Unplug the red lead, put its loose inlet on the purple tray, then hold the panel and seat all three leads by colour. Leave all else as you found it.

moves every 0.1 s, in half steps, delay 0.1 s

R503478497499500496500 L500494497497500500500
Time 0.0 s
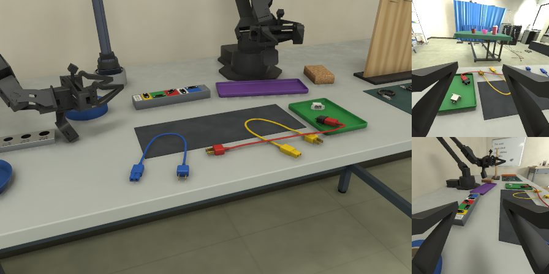C529 R446571443582508557557497418066 L554553467518508402402496481066

R507468508493496498500 L500494494500502497500
R513450521485490505500 L502496487505506493493
R523438541472480519500 L503502479514514485500
R534424561458470531500 L507508468523522478493
R542418567445468540500 L510520460533532468500
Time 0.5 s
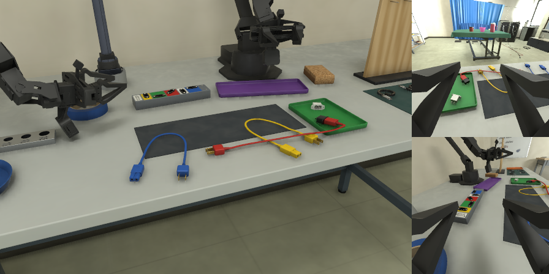C529 R447571446577520561563499422066 L554554465514511402401500486055

R546416563437470544500 L515530456545542461494
R542432548441478538500 L519542457556552452500
R533454532452484531500 L521548460562560444500
R524470519468490517500 L525554462566568432500
R515478508480494507500 L527554464566572427500
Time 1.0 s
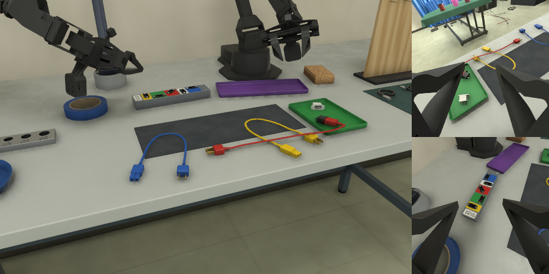C529 R454565457552561560575500434066 L555561458491543410406525521046

L528554465566576417500
L527552464562578409497
L530546461558580402500
L534540457553580396500
L538536452545580393500
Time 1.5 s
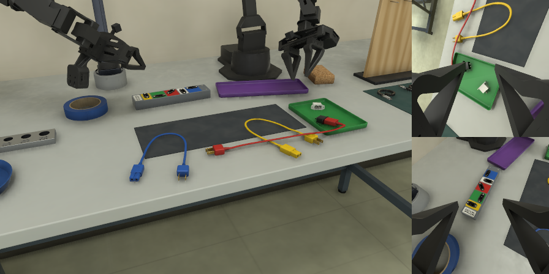C529 R454565457549566557576498436066 L559573453489583446451543576043

L539532448538580391500
L537532445532582390500
L532532446528584391500
L525528444521582399500
L518522442516578412500
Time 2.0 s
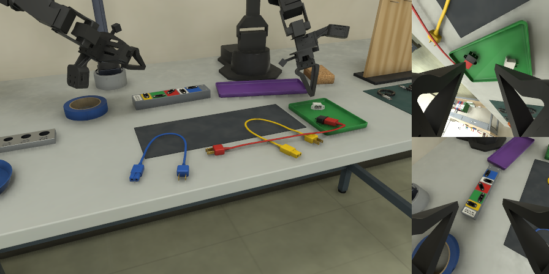C529 R454565457549566557577498436066 L566582446530589466524527593043

L509516450512568431500
L503514463509552450500
L499510477505536469500
hold
hold
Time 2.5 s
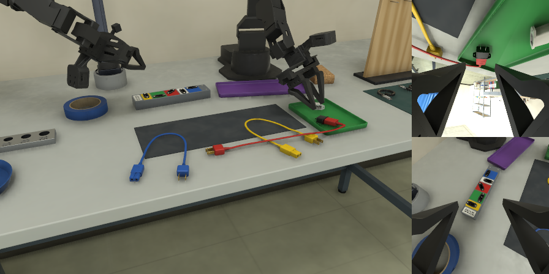C529 R454565457549566557577498436066 L568585438549576457562503578043

L497500497
hold
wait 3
L503502495499498498497
L511506491497496497493
L514518488497494497500
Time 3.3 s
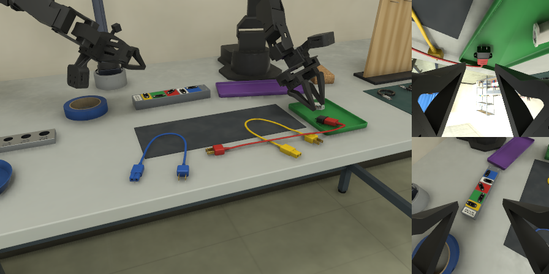C529 R454565457549566557577498436066 L568585438549575457564502577040

L515526484497494497500
L515530484
L513528484
L511522485
L508514485
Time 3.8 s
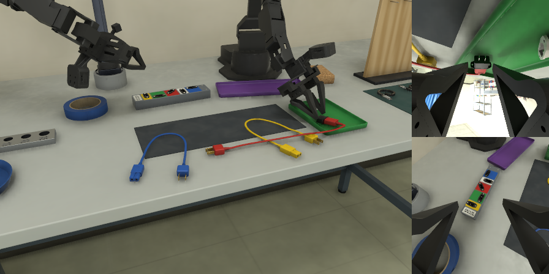C529 R455565457549566557577498436066 L570591437552575459561501579036

L507506486497500500500
L503506492500500500476
hold
L502506496
hold
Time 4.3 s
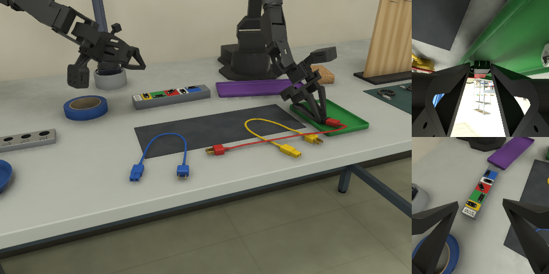C529 R455565457549566557577498436066 L571593436552574458561502579025

hold
hold
hold
L503496495497500500500
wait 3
R513484502491494492500 L502474493496500498500
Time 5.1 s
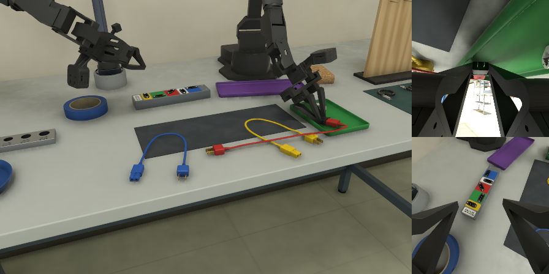C529 R455565457549566557577498436066 L571594436552574458561502579022

R521486503481484487493 L501452489493500498500
R534488505461470476500 L492436491498506494500
R545492506443454467490 L481420493502514493500
R556492510425440459500 L462414499513528491500
R566492509413430454495 L446416507523540490500
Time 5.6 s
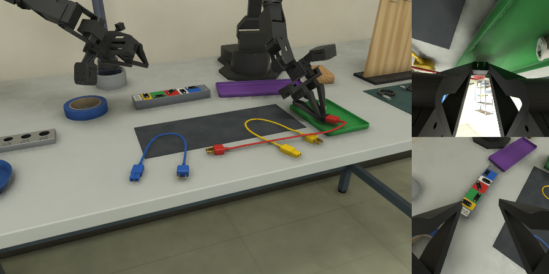C529 R458566458548571552583482448051 L571591437552575459564497577022

R572490509404424451500 L427424516533554492500
R574490510400420449497 L413432522539564496500
R574486510399420447500 L405438524543572500500
R577484510398420446500 L402444527541578504500
R579482511399420444500 L399448527537582513500
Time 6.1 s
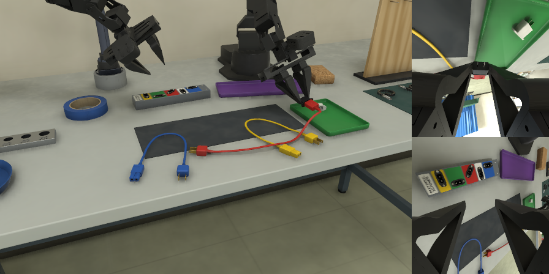C529 R469567459550581529581444518043 L558582442542584465586475544022

R581480512399418444500 L397452528534586518500
R580480513400418446500 L397454528528590523500
R578480514402420447500 L399456527522594529500
R573480517409426449500 L397456525515596532500
R566478515418436454500 L395456525507598539500
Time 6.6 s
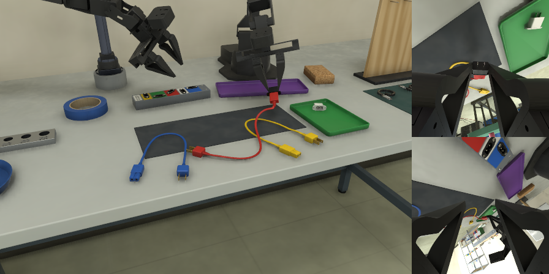C529 R483568461567573509531461587043 L539579450514596475596481478022

R553476512436450463500 L393460529501600544500
R540476510455464470500 L394466533495600549500
R526474506475480480500 L395474535488596553500
R517474504488490486500 L399484537483592557500
L408490534479580555500
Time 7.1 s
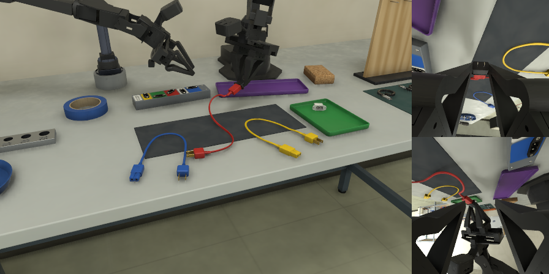C529 R492569463579561506493499600043 L519576457472595486559506419022

R508474503 L421494531478568554500
L439496524481548543500
L455494515485532532500
L472494508491518521500
hold
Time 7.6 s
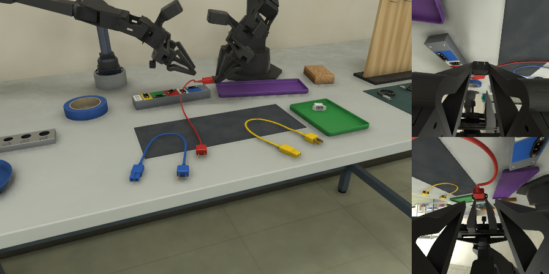C529 R492568463580560506492501600043 L504574462440580494514503401022

hold
hold
hold
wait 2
R512482505499500493497
R519490507499502493494
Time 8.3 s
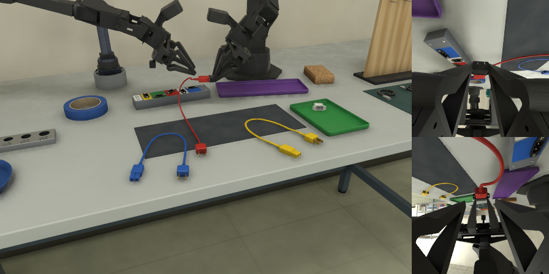C529 R492568463580560506492501600043 L503574462436577495510502401022

R529502509
R535510510
R536508508
R531502505500500494475
R522492504
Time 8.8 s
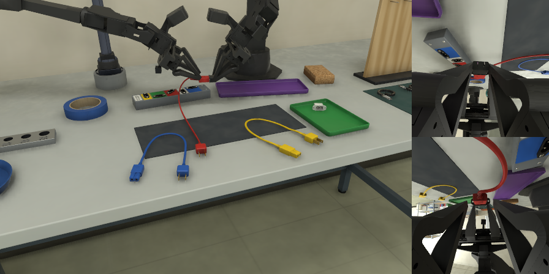C529 R496573464581559505493502600037 L503574462436577495510502401022

hold
R510472502
R507466502500500494500
R507464502
R507464502501502492490
hold
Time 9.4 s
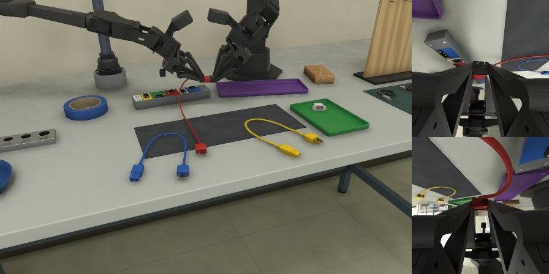C529 R498575464580559505493502600020 L503574462436577495510502401022

hold
R507464502501500492500
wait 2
L506492498496498498500
L515488493492496497500
L521486490
L528486489490496495500
L531486489
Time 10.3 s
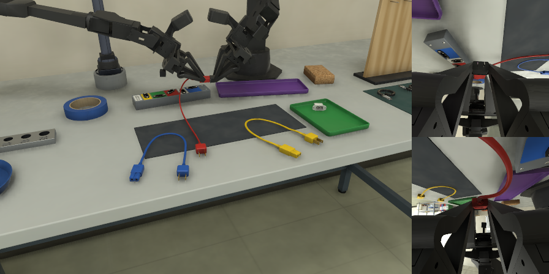C529 R498574464581559504493502600020 L503574462436577494510501401022

L533488490
L536488490492496494500
L539490490
L537488491
L532486494495498497500
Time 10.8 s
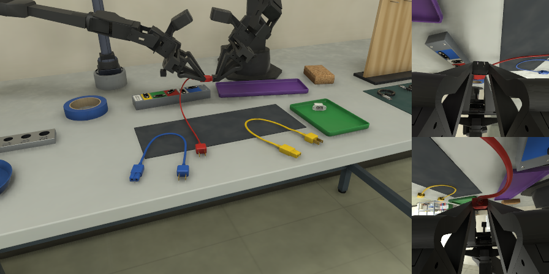C529 R499574463581558504494502600020 L505574462437577493511500401022

L523482499496500501500
L515478503495502504500
L511478501
hold
hold
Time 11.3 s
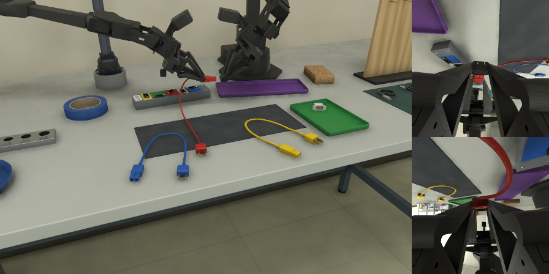C529 R499574464581558504494502600020 L510574462437577494511501401022

hold
R510480496500504494500 L506496513497506500500
R515494487499510496500 L512512532500516500500
R522516473499520496500 L518528561501530502500
R524538461499528496500 L524538585501542504500
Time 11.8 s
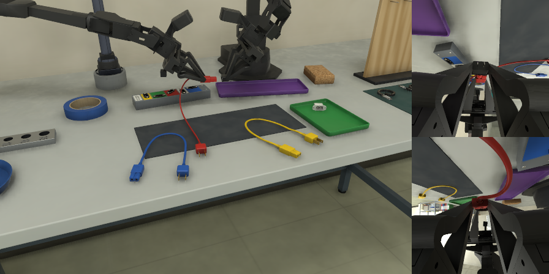C529 R499575463581558503496501600020 L511574464437577495508501400022

R524550458499530496500 L526548607502554509500
R524554461496526493500 L527554620504558510500
R522546473496518493500 L525560611504554510500
R517534486496510493500 L519560592502542509500
R513514497 L511554562504528507500
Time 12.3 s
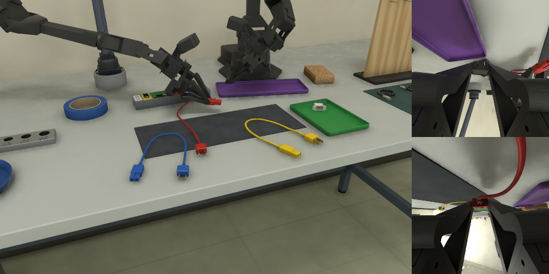C529 R502588455580559488515501599020 L516583482436575517474500403022

R511496501 L506546537
R511484504 L503534519
L502524509
hold
hold
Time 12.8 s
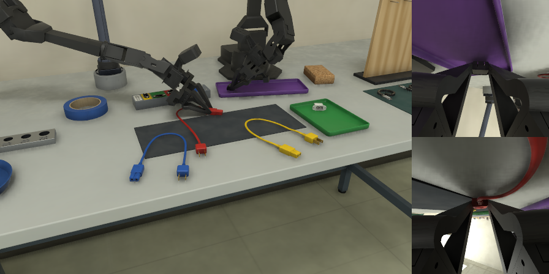C529 R503593454580558485517502599020 L517592490437573526462500408022

hold
hold
R510470502500500494514 L498500501498498501512
R511462501499500493500 L499498498497498500500
R511456498
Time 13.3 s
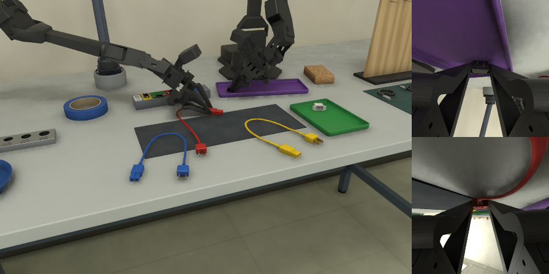C529 R503593454580558485517502599025 L517592490437573526462500407030

R511454498501500492500 L500496497
L500494497497500500500
hold
hold
R508430501499500490500 L503484492494500500500
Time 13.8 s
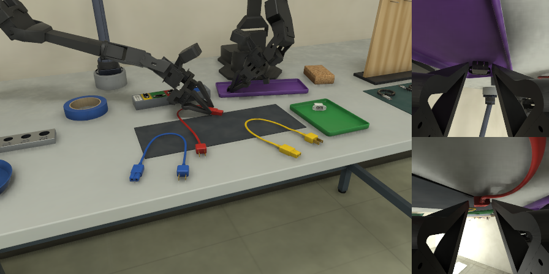C529 R503593454580558485517502599034 L517592490437573526462500407034

R505408503500500487500 L508474488493500498500
R491392508499498490500 L513460481496498495500
R472378511499494490505 L516448476501496489505
R445370513499486493500 L514444470513492475500
R420376514499480498511 L509446468525486462508
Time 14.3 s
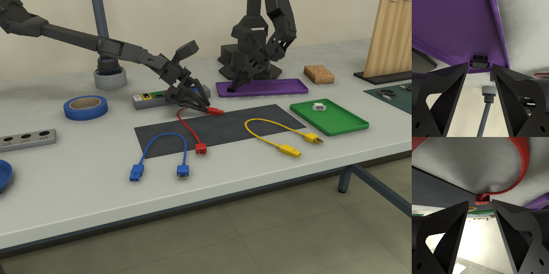C529 R500590455579560486516502599038 L519588489438574527464503407039

R390390513498474504500 L498460467537476445500
R366404513499470508507 L490474467542466429500
R350416516499468511500 L483482465537458418500
R341426518500466516507 L479488463532450412500
R340432520500464516500 L476492460524442408500
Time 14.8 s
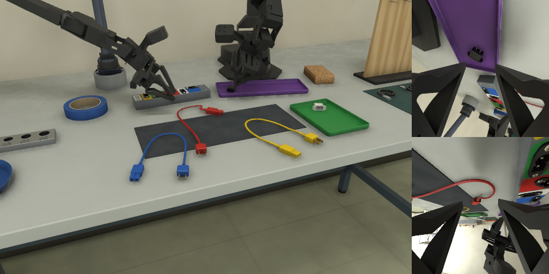C529 R476583458572569500494507600057 L518583484465585539496540408044

R340436520502464517505 L476492460512436407503
R350442519502466514500 L476492457501430406500
R367448517502470511500 L476494457490428408500
R395454514504476507500 L475494456478424410500
R424458510503482503500 L474494454469420413500
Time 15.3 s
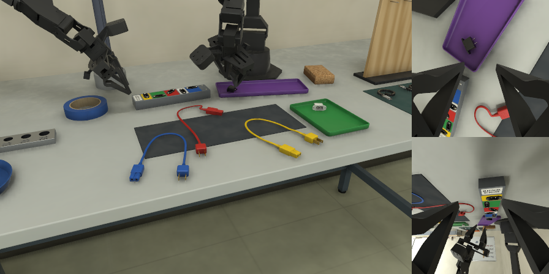C529 R446580462558580516468505595064 L515583477503592539563528427047

R456460504 L474494454456418416500
L472496453448416421500
L471496454437418427500
R500464500 L471498454428418432500
L469498455421420439500
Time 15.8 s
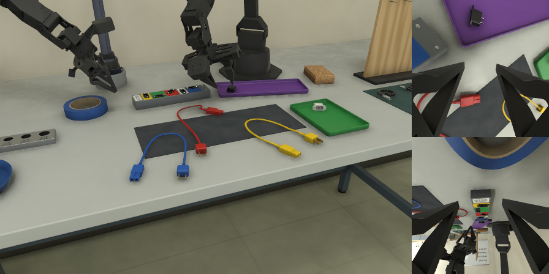C529 R438579463554582520463502593064 L511583470537590523592467479047

L469500455413422445500
L469500455407424454500
L469502455401428459500
L471504454396430466500
L469506455393436471500
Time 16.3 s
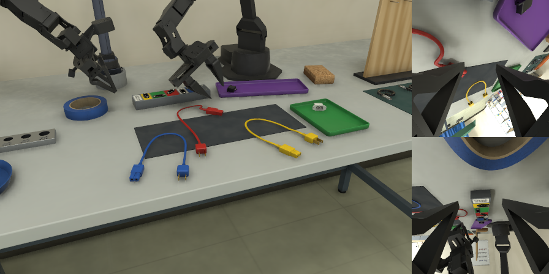C529 R438580463554582520463502593064 L506585462562578501565448555047

L472506458398444480500
L473504463406454486500
L478502469424468492500
L481498474444478496500
L487496482466490498500
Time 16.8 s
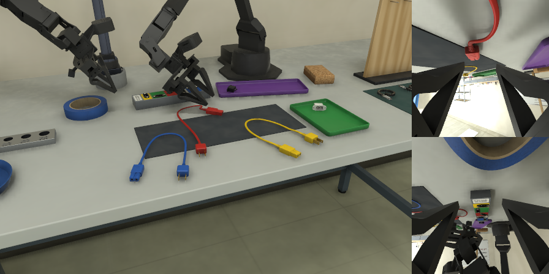C529 R438580463554582520463502593064 L502587456575563481532490594047

L490494488
hold
hold
L493492492496500501500
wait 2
L502504493498500501495
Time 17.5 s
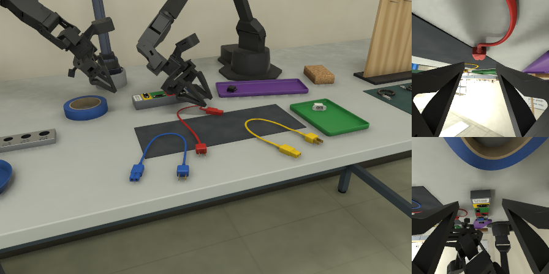C529 R438580463554582520463502593064 L501588455577560477529499596047

L508516491498500501491
L512530490
L516536488498498501500
L515534493
L513524494498498501475
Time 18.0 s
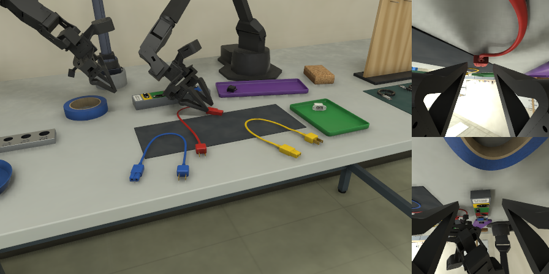C529 R438579463554582520463502593064 L503592454576561477529500596038

L510514496
L507506499499500498500
L507502502
L504500502500500500500
hold
L503500503500500500490
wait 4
L497480497497498503500
R506466500499500493500 L493460495495498510500
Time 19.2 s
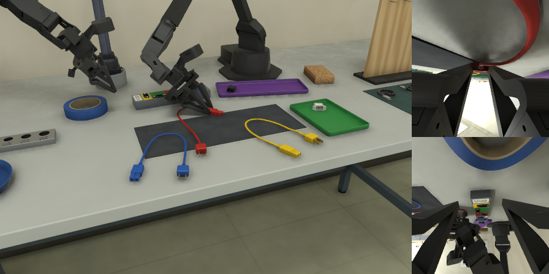C529 R438579463554582520463502593064 L503594453576561476529501596020

R520480504500500494500 L487444503499498520500
R535492512499498496500 L478428511506500534500
R554502520 L465418527516502558500
R561512524499498498500 L453418543525502581500
R561510524 L433420558532502602500
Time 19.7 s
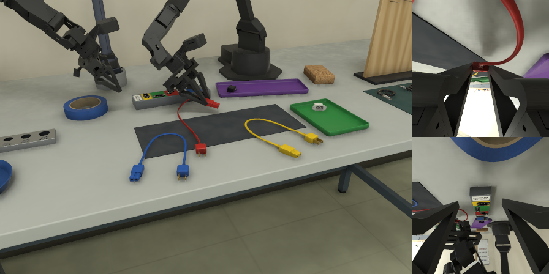C529 R442580464554582520462502593064 L500587456565574482529498596020

R555506521 L418424568536504615500
R540500516 L404430572538504623500
L398436575538504626500
L402444567535502620500
L412454555530498611500
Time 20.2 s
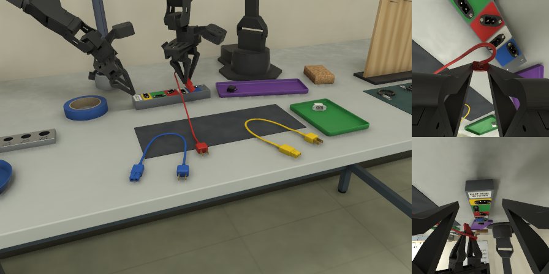C529 R449583467554582520462503592064 L484578470497600508536494593020

L431474539525494590500
R510486502 L448492526519492568500
L466502513511492543500
L481508506
L490510504
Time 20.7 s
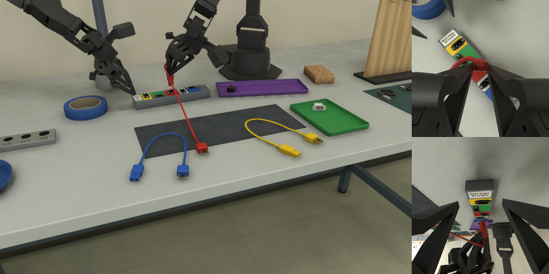C529 R449583467554582520462503592064 L473576477450584522537498593020

hold
hold
L497500503500500503500
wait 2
L498498501
hold
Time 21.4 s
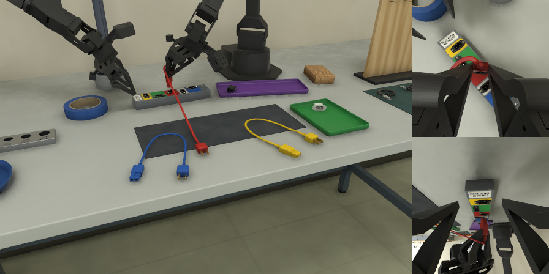C529 R449583467554582520462503592064 L472578477447582522536499593020

hold
R513494502 L500502503
R517504504502502496500 L501508502500502503500
R524518506 L501512502
R526526509 L500514503501502502500
R526524509 L500510503501502502500
R525518507500500494477
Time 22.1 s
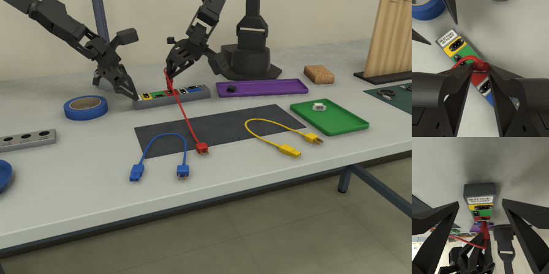C529 R451588468554582520463502593064 L473579477447582522537499593020

R520506504
R517498504
R513488502
R510484502
hold
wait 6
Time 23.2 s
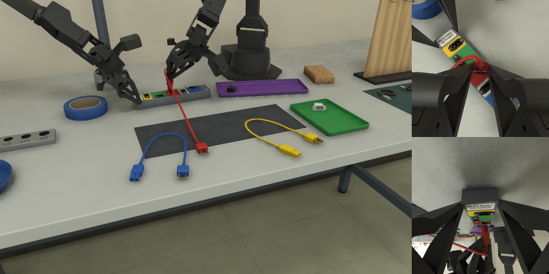C529 R452591468554582520463502593049 L473580477447582523537498593020

hold
hold
hold
L500498503
L501500504502502499500
L502508506503502497500
L504514505
L501514504504500499500
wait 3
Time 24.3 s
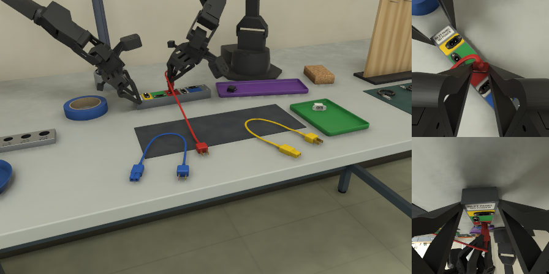C529 R452591468554582520463502593049 L473582477448582524538497593020

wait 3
L501508504
L502516506502500499500
L505524509503500497500
L509532513505502496500
L510536515506502495500
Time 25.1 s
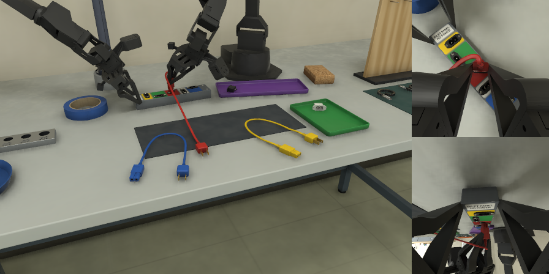C529 R452591468554582520463502593049 L473583477448582524537496593020

L513538518508502493500
L514538519
L515538521508502491500
hold
L515532521508504491500
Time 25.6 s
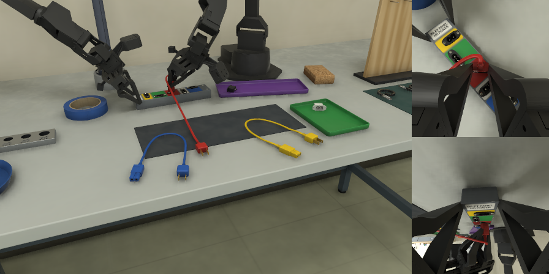C529 R452591468554582520462502593049 L473585477447582524537497593020

hold
hold
L508508509502502496500
L499486498496502501500
L495476494493502504500
L492470491491502505500
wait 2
L493476492494502505513
L495480494495502504500
L495484494
L496488493
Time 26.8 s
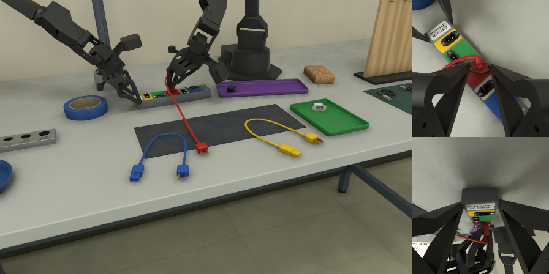C529 R453591468554582520463502593049 L473585478447581524538496593032

hold
L496488493497498503500
hold
hold
L501476489494500502500
L507464483493502504503
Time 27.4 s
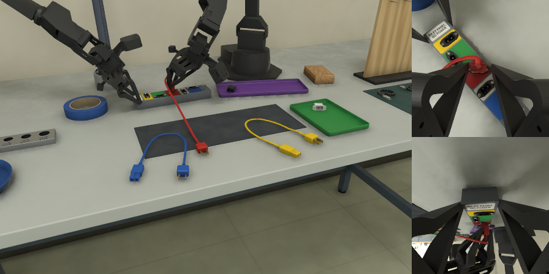C529 R453591468554581520463502593049 L473585478447581525538497592033

L525452471490504504503
L542442451489504502504
L565450425486508496500
R507484502499498496510 L584466404487512491503
R507484502499498496503 L602482383483516486500
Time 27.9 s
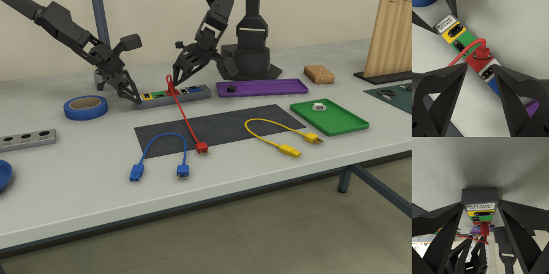C529 R453591468554581520463502593050 L481580472450583525541498591041

R507480502499500496505 L616498368484520482500
R511464501499500493500 L622504357483520480500
R513446500501500489505 L626506352482522479500
R509438498501500489500 L627508350479522479500
R505428493502502490500 L629508349479522479500
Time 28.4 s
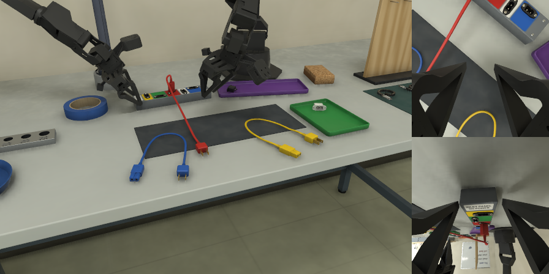C529 R452591468554582520463502593064 L502581448464591522554501584041

R505408485502508490500 L629508349479522479500
R509392477501516489495 L629506349479522479500
R519382467499528490500 L629506349479522479500
R534380460501542492493 L627508350479520479500
R551396446500558497500 L619506360482518479500
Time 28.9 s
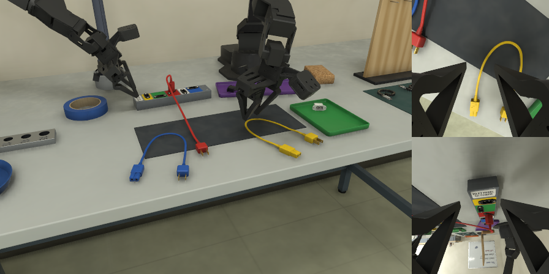C529 R452583465555582515473500596055 L526584420480597514567503574041

R566414435498572501494 L607502376483516480500
R581416422497586503500 L586498404487514485500
R587422411497594505497 L563496432488510489500
R583418410495596504500 L540492458
R570416413494590500500
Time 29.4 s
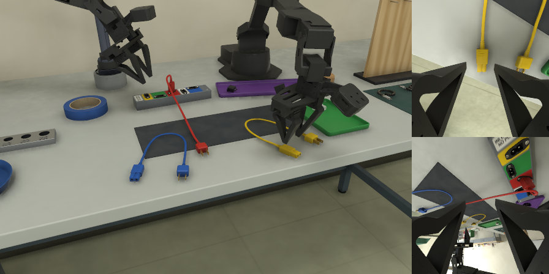C529 R465570451551585487527498596044 L544587401491599508574501567041

R549428428496572498500
R531444444496552498500
R517460464497530497500
hold
hold
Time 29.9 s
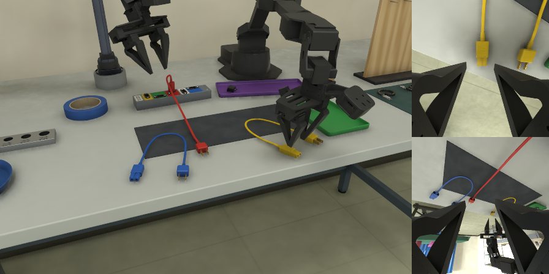C529 R473561440540585466563501577044 L545587399492599507574501567041

hold
hold
R503480495
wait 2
L505476493492498499496
L505474493489494499493
L506484492487492498500
L508494493487492498500
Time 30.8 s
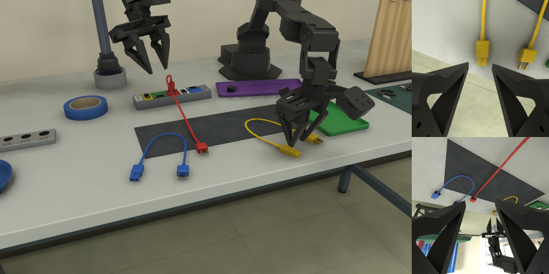C529 R473561439540585466564501577044 L545589399492599507574501567034

L507506496492494499500
L507516499496496498500
L506510500497496500500
L504504499499498498476
L504500499
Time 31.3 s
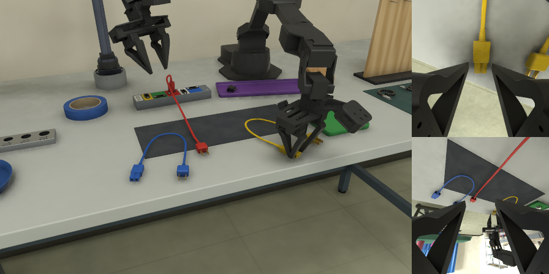C529 R473561439540585466564501577044 L545595400492599506572501570034

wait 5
L504490499499498498500
L503484497497498500500
hold
hold
R507486496 L498456491492500499500
R513492494500500494500 L492432491490502501500
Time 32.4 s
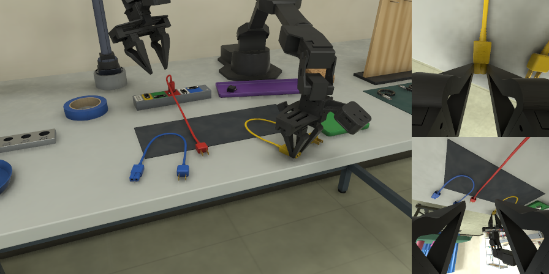C529 R473561439540585466564501577044 L545596399492600506572502570017

R516500491 L476416500493500504500
R518502487 L454402511495500507500
R518502487 L425386523498498510500
R518500487 L398384538502496514500
R515494490 L373392555507496518500
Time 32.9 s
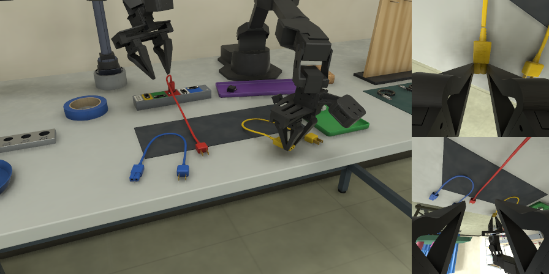C529 R474564438540585466564501577044 L541591402489599509571502570017

L355400565510494521500
L343408572511494522500
R506480498 L336414576512494524500
L331424577512494524500
L331434577511494525500
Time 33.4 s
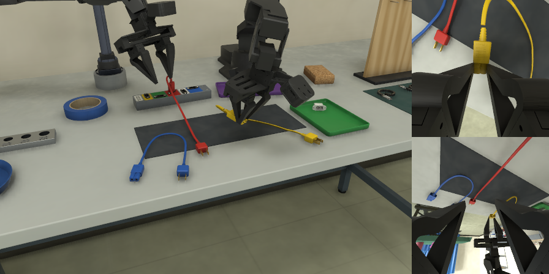C529 R475566437540585466564501577044 L515581414477595520567501574017

L342442574510494523500
L360448568508496522500
L393452553504496517500
L423456540502498514500
L453458522
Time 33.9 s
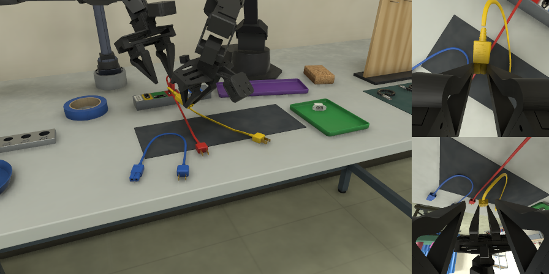C529 R476566437540585466564501577044 L487578428464588530564500577017

hold
hold
hold
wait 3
R506462498491502484500
R507450496482502470495
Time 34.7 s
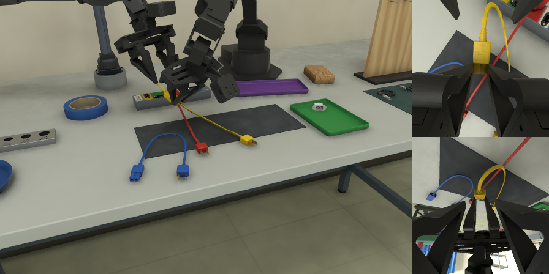C529 R476566437540585466564501577044 L481578431461586533563499577017

R506454498471502457500
R508450503463498445500
R511478506467492452500
R517510507474490467500
R520506499
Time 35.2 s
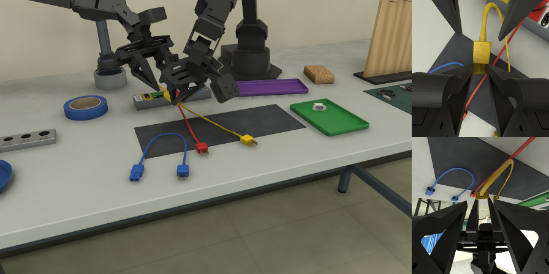C529 R477570436554569452567500574039 L481578431461586533563499577017

R521490490491494487474
R515490490496498493500
R511492491
R508482493
R509472498
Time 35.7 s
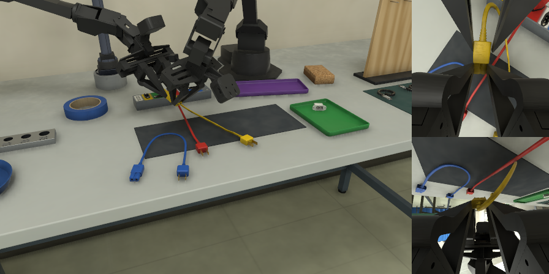C529 R479574435560562450564500577020 L482578431461586533563499577017

R507470499
R507470499499500493500
R507472499499500493490
hold
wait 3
L495462497493498504515
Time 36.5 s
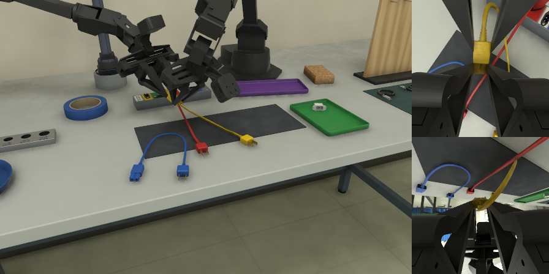C529 R479573435560562449565500576020 L482578431461586532563499577017

L496466495
L496468495
L499472496494500502500
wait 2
R503452503499500493500 L506478492496500501500
R497434508499500490500 L512478487
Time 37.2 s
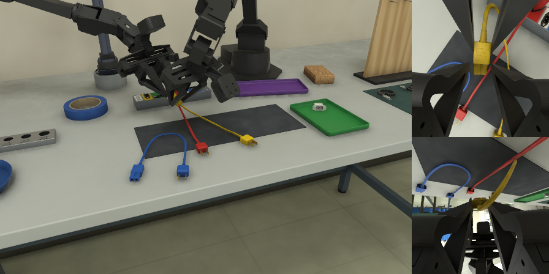C529 R479573435560562449565500576020 L482578431461586532563499578032

R488426513501502489500 L520458480491502502500
R480418520505504488500 L526438478484506503504
R479402518513516484500 L529440491474518507500
R478398514524532482500 L532446509463532509506
R477420507540552482500 L528456542444552512500
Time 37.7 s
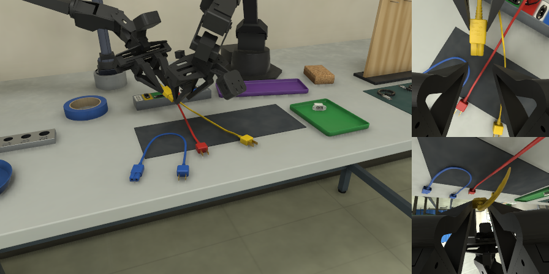C529 R476571437558564449568497573020 L486575429462587531567503574040

R478438506554570483500 L525468571431568512507
R478448514567584482500 L521480595420582514500
R475464527575592483500 L520488612412592515508
R470480539579594484500 L523494618411594516500
R469478550579596484500 L525498618410594515506
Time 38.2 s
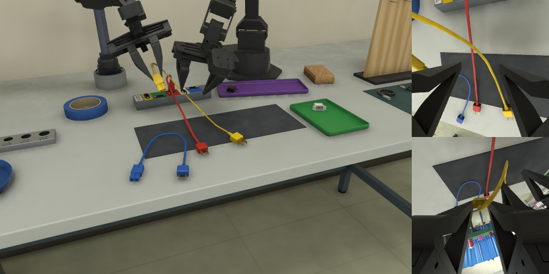C529 R471565440538579452592470524020 L491576444465593510592532523056

R466466561581594480500 L526498615414590514500
R464456571581594478500 L526500610418584512503
R463464585580594476500 L524502601424578513500
R463466598578592475500 L523506594428572512500
R460470601574586476500 L523506588433566511500
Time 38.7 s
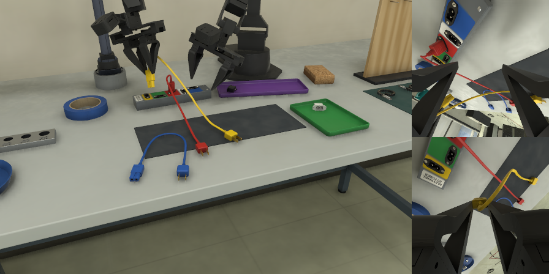C529 R463568453522595480579470446020 L495579466455588486579532447065

R463478598568578478500 L522506584438560511500
R467486584555562481500 L519504577445554510500
R475492566542548485500 L514502565454546511500
R483506544526530491500 L509500547464534507500
R490516525515516495500 L505496533474522507500
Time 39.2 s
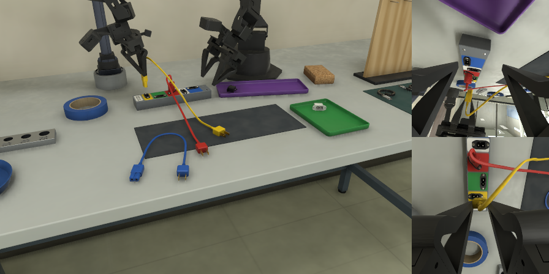C529 R456575469525597506542495409020 L499582482442578477546509412065

R496504511 L503494519484512506500
R501490507
hold
hold
hold
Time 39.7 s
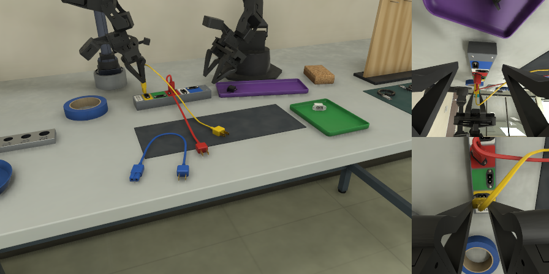C529 R455579470525596509538499407020 L499582485438575476539502408065

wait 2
R507480502499500496500 L497508500498500501500
R511482501 L495524497500500500500
R516482497500502497500 L490540495
R518486493 L485548495503498497500
L486544496
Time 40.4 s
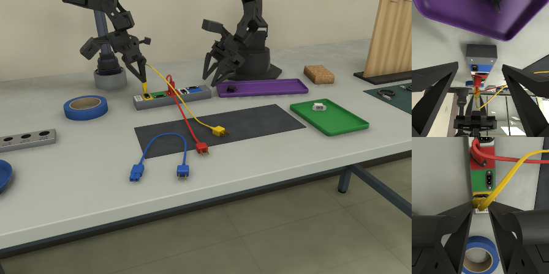C529 R456579470525596508537498407020 L499586484438575475539502408065

R510486494500502497500 L489538499502498499476
L493526501
hold
L498506501
L498502501
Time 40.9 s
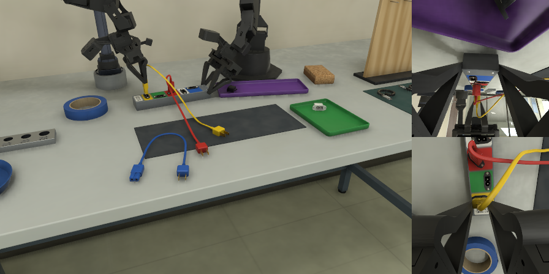C529 R456579470524597508537499407020 L497591483439575475540501408050

L501502502
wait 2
R507504502500500500500
R505522503501498502500
R504524505
R505510503500498500500
hold
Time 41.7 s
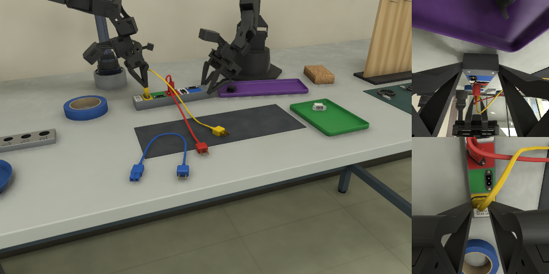C529 R457583470523597509537499407020 L497591483439575475540501408050

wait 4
R501506502500500500500
R498516501500500503500
R494534502500500506500
R487552500498500510500
R483560502498500513500
R477572501499500517500
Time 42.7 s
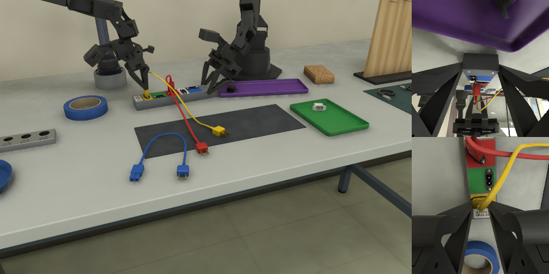C529 R457584470522597509537500407020 L497591483439575475539501408049

R473578499
R470576502500500518500
R469576501
R469574501499498520500
hold
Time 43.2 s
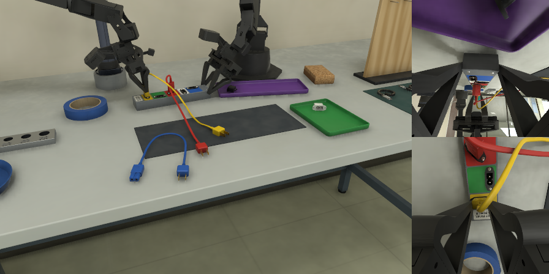C529 R457586470522597509537500407020 L497591483439575475539501408049

hold
R491514502500500506500
R508462503500500494500
R517438504501500489500
R521424506500500484500
R522424504501500483500
hold
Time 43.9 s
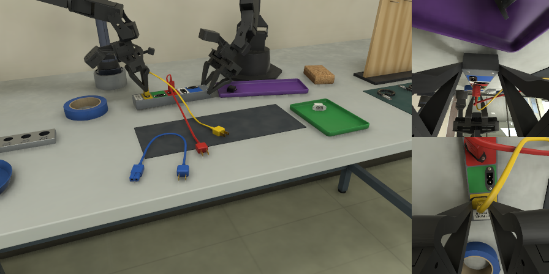C529 R457585470522597508537500407020 L497591483439575475540502408050

hold
hold
R510470505501500492500
R500506503500500500500
R491532502500500506500
R486556502499500511500
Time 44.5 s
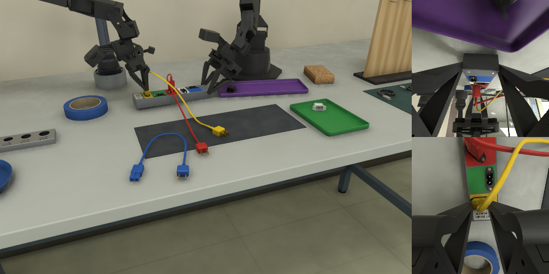C529 R457585470522597508537500407020 L497591483439575475540502408050

R479566500499500514500
R473578499499500517500
R467588499499500520500 L498502501500500500500
R465592499498500523500
R463590497
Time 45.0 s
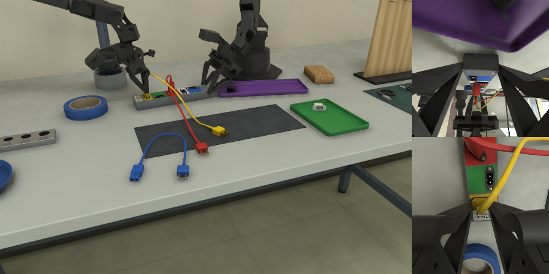C529 R457587470522597508537500407020 L497591484439575475540502408050

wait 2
R486522499499500508500
R504464499500500494500
R513438500501500489500
R517424501500500484500
R520422501501500483500
L501502502
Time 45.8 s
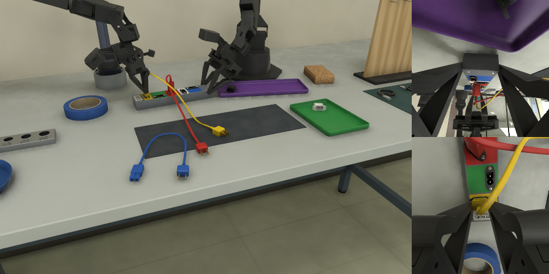C529 R456587470521597508537500407020 L497591483439575475540502408050

R520424501
hold
R517436501501500486500
R500490500500500497500
R482546500499500511500
R472574501499500517500
R463586500498500523500
R457598500498500525500
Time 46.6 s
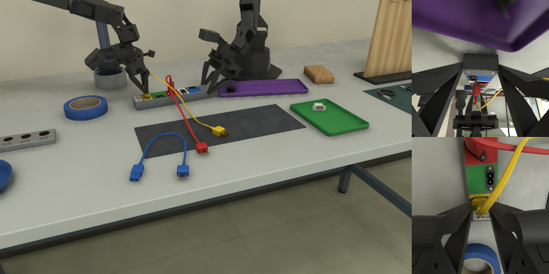C529 R456587470521597508537500407020 L497591483439575475540502408050

R455604500
R455604500498500528500
hold
hold
R459588501498498525500
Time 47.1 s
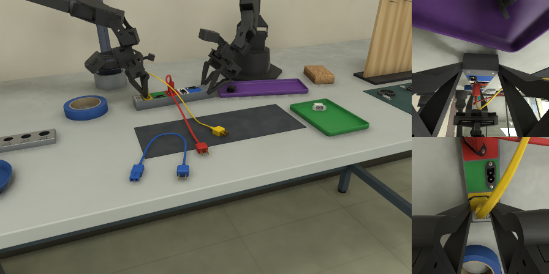C529 R456589470520598508537500407020 L497591483439575475540502408049

hold
hold
R481524503499498508500
R501466504500500494500
R511442506501500489500
R514430507501500486500
R517426507501500483500
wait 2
R514440507501500486513
R511450506501500489500
R510460505501500492500
R508468503
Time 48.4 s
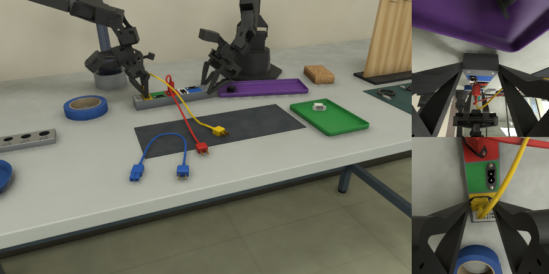C529 R456589470521598508537500407033 L497591483439575475540502408049

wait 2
R507450499501500492500
R506430498501500489503
R503414495501500486500
R501398492504500480512
R496396493509498468500
R493406495516496457515 L501502502500500500510
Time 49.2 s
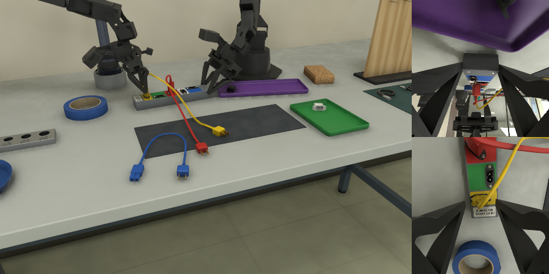C529 R455584470522597509537500407046 L497591483439575475540502408049

R495422494518494445500
R495436488519498439510 L501500502
R497446481515502444500 L500494500498500501500
R497452479510506454500 L499488498497500503505
R500454482505506466500 L500476494495500504500
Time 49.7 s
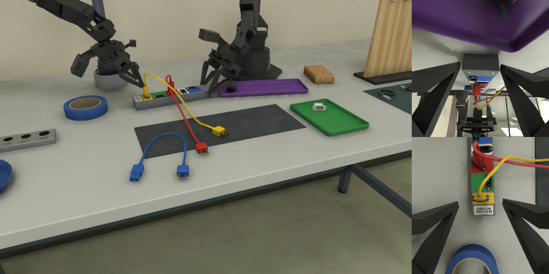C529 R453580468548586520541499409065 L497591484439575475539501408064

L502460490
L504444483496502501500
L504432470497502497495
L499428450502500487500
L491432426506496479491
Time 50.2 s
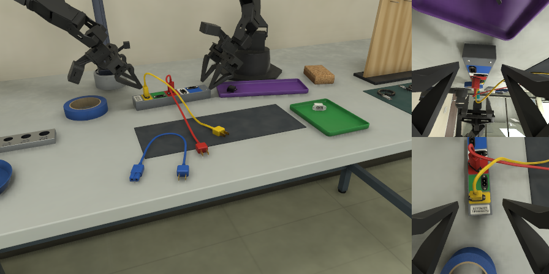C529 R453580467555581520539497408065 L497585483439575477540504408060

L475434395506488471500
L459438367502478466494
L446452346500466466500
L438464334491456468500
L435474327485448473500
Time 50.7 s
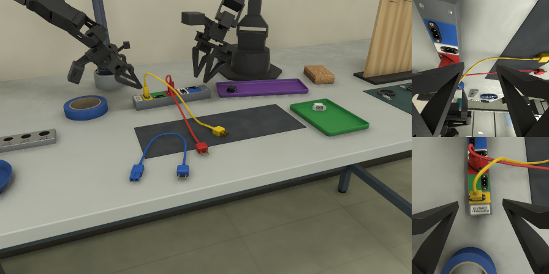C529 R453580467555581520539497408065 L493575462458587475555502416048

L432482323480444480500
L431486322474440488500
L429492323468440496500
L429500326461440504500
L429508329458442513500
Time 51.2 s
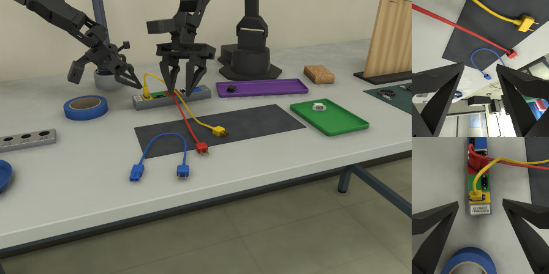C529 R453580467555581520539497408065 L482574430484587453585487448048

L429520332456444519500
L430530336457450527500
L434538351460458530500
L442540368462468530500
L454532397470478523500
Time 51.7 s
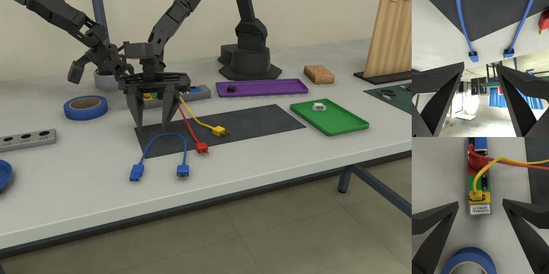C529 R453580467555581520538497408065 L471582399496570429599494488048

L463518426476488518500
L474502454
hold
L487482485493500504500
hold
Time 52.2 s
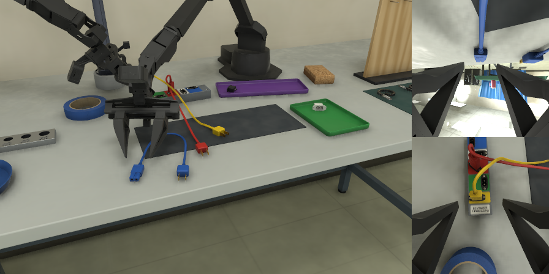C529 R453580467555581520538497408065 L466588389496562422600501497048

hold
hold
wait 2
L495488488497500503494
L497498484497500503490
L497510479495498504500
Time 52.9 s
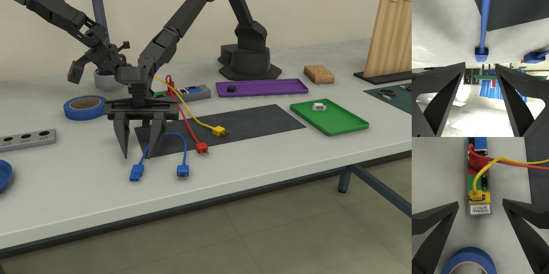C529 R452580467555581520538497408065 L466589388496562422600502497040

L498516476
L496512477
L496504480494500502475
L497496484
hold
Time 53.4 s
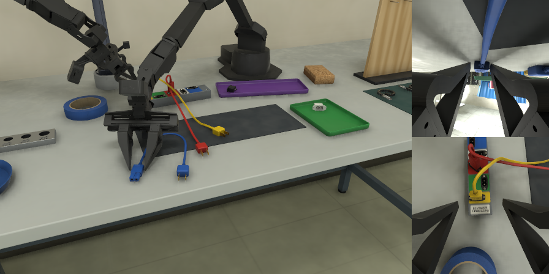C529 R452580467555581520538497408065 L466594386497561421600503498024

L502486487
L504482489
L504480489
L504480489497500503490
hold
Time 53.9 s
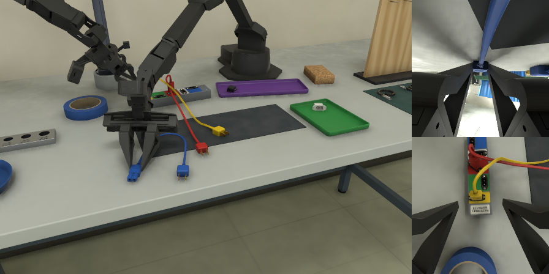C529 R452580467555581520538497408065 L465594386496561421600502497020

hold
hold
L502480490496498501500
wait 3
R505458496 L499448490494498505500
R502462496 L501420492492496507500
R498468494 L512402508501488510500
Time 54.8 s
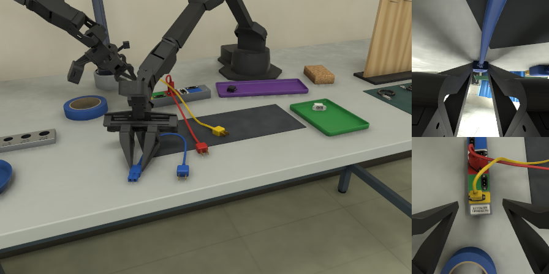C529 R452580467555581520539497408065 L466594386497561421600503498020

R493472492 L526388530510478515500
R493472492 L546376563525464526500
R493472492501502492500 L561378595540450534500
L573384627557440541500
L577390650566432546500
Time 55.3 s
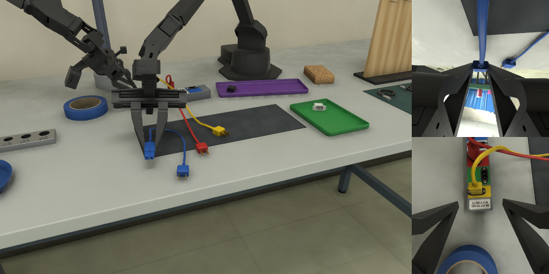C529 R450583466554581520539497408065 L473585396505575434598510519020

L576392662572430549500
L572394665573430548500
L569398668575434547500
L563404668573440545500
L548418672571460542500
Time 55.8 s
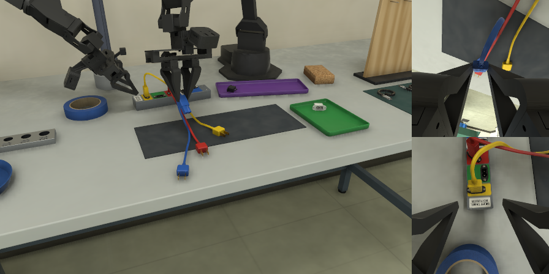C529 R450584466554582520538497408065 L487573427500598483574512567020

L530436672567484540500
L505462680562518541500
L487484683558544542500
L478500680551558543500
L478512667545560543500
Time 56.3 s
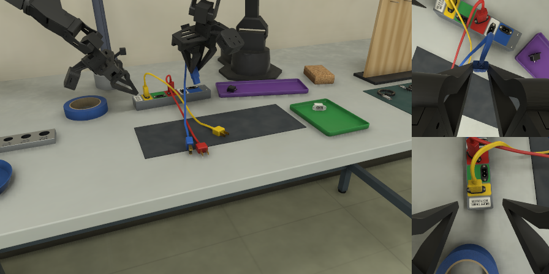C529 R450584466554582520538497408065 L491568461478593530574496567020

L480524636537552537500
L482534605528540529500
L487532567519524518500
L491528539
L496520520
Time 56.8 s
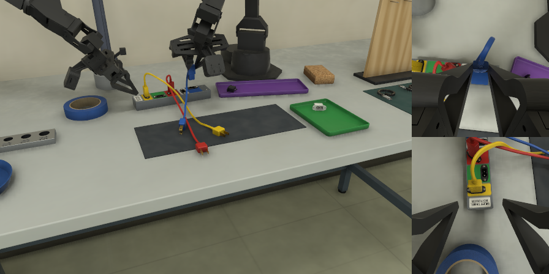C529 R450584466554582520538497408065 L488575483474578557591500542020

hold
L497504505
hold
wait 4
R508484501499500493500 L498506501500502500500
R511512506500500497500 L500512500
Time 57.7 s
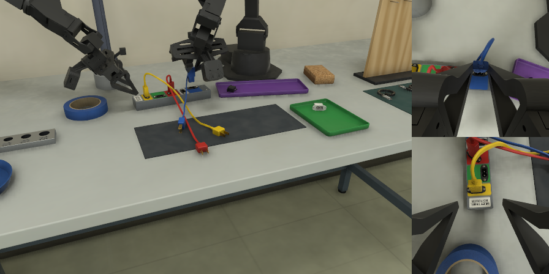C529 R450584466554582520538497408065 L488577484474577558591500541020

R516528510500500497500 L500516497
R522542513 L503518497
R525534510 L503512497
R525520507500500494475
R518508506
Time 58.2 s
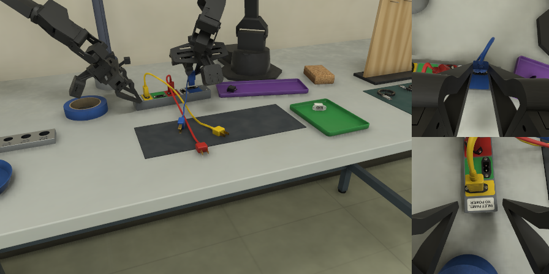C529 R452591467554582520538498408064 L488579484474577558592500540020

hold
R510486502
R507482502
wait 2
L502502499499500498500
L502506496
L502514496500500497500
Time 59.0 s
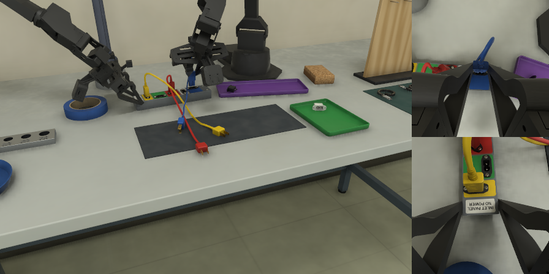C529 R452592467554581520538497408049 L488579484474577558592500540020

L502520496
L500518497502500499500
hold
hold
hold
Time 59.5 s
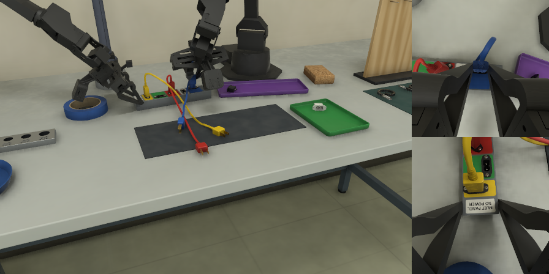C529 R452592467554581520538497408049 L488582484475577559592499540020

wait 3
L500508500
L501514502
L503522503502500499500
L505526503500500497500
L505528503502500496500
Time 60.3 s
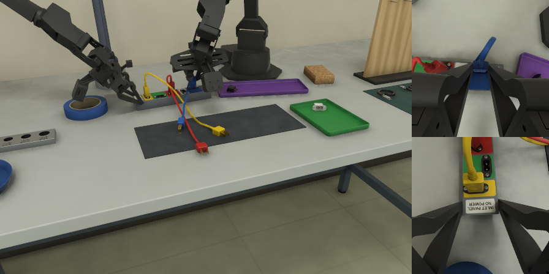C529 R452592467554581520538497408049 L488583484475577559592499540020

L507530505
L508530506
hold
L508524506
L508524506
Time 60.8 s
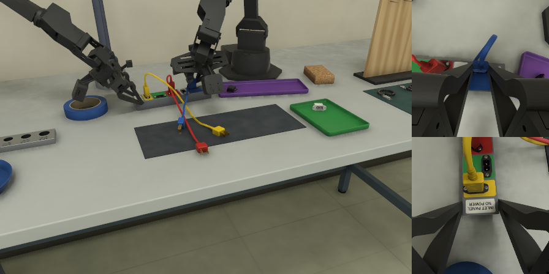C529 R452592467554581520538497408049 L488585484475577559592499540020

L508524506502502493500
hold
hold
L502504499497502497500
L496488493494502502500
L493480492493500504500
L492476491
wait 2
L493480492493500504513
L495484494494500502500
L496486495
L496488495
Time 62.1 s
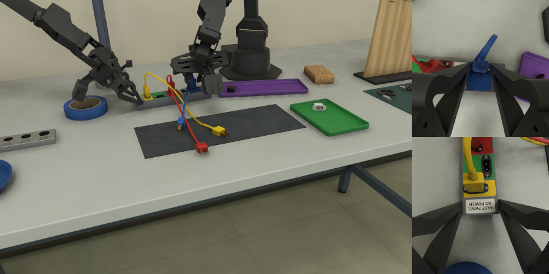C529 R452592467554581520538497408049 L488585484475577559592499540033

L496490495497500503500
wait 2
L499482490
L503474482497500503504
L507462465500500503500
L511450448503500503516
L518432432511500506500
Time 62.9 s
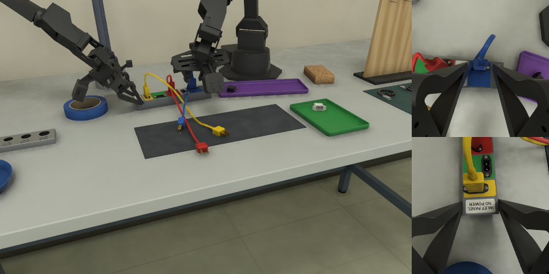C529 R452592467554581520538497408049 L489582482475576560592499540041

R507482502500500494510 L523418419518500508515
L530408416523500512500
R507482502500500494506 L534406420525500513508
R507480502 L532420433520500511500
R507476502500500494505 L524436448513500509500
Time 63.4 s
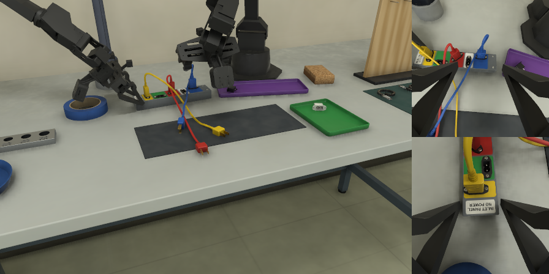C529 R453592467555581520538497408059 L494568468471566569592499539066

R503460497 L515458466508500506500
R498440494499500493500
R487418491501500489500
R474396485503500485500
R452382478506500479500
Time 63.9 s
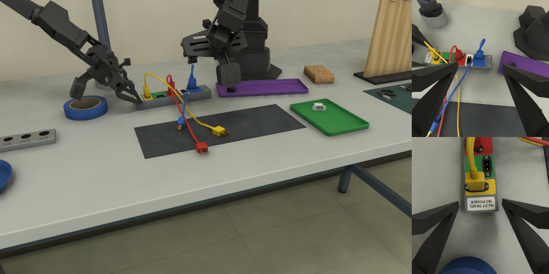C529 R451590467554581521539498408064 L496562463470561573592499539066

R434378473507500475500
R419380464509502471500
R418388460509504468500
R430404465509504471500
R448422474507504475500
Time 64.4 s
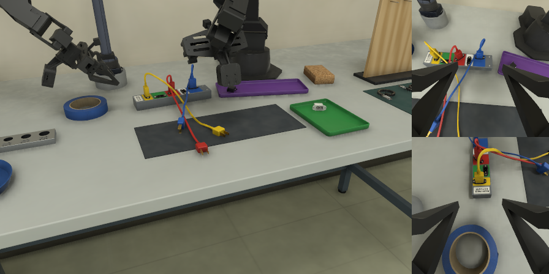C529 R437574461563573525540497408064 L496562463470561573592499539066

R467442486
hold
hold
hold
hold
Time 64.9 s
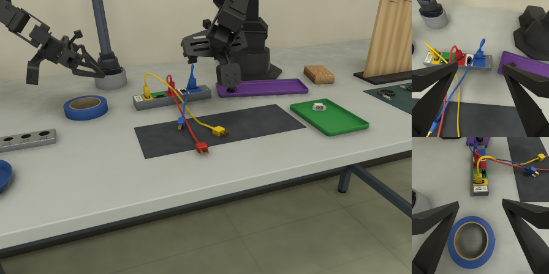C529 R432570459568568526538497408064 L496562463470561573592499539066

hold
hold
hold
hold
hold
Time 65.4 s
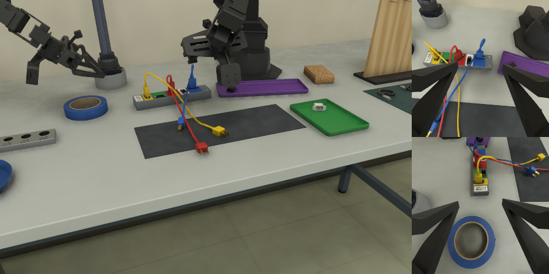C529 R432570459568568526538497408064 L496562463470561573592499539066

hold
hold
hold
hold
hold
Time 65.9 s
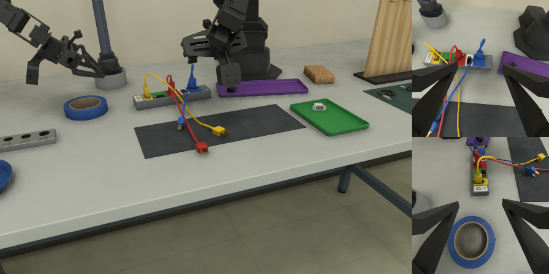C529 R432570459568568526538497408064 L496562463470561573592499539066

done
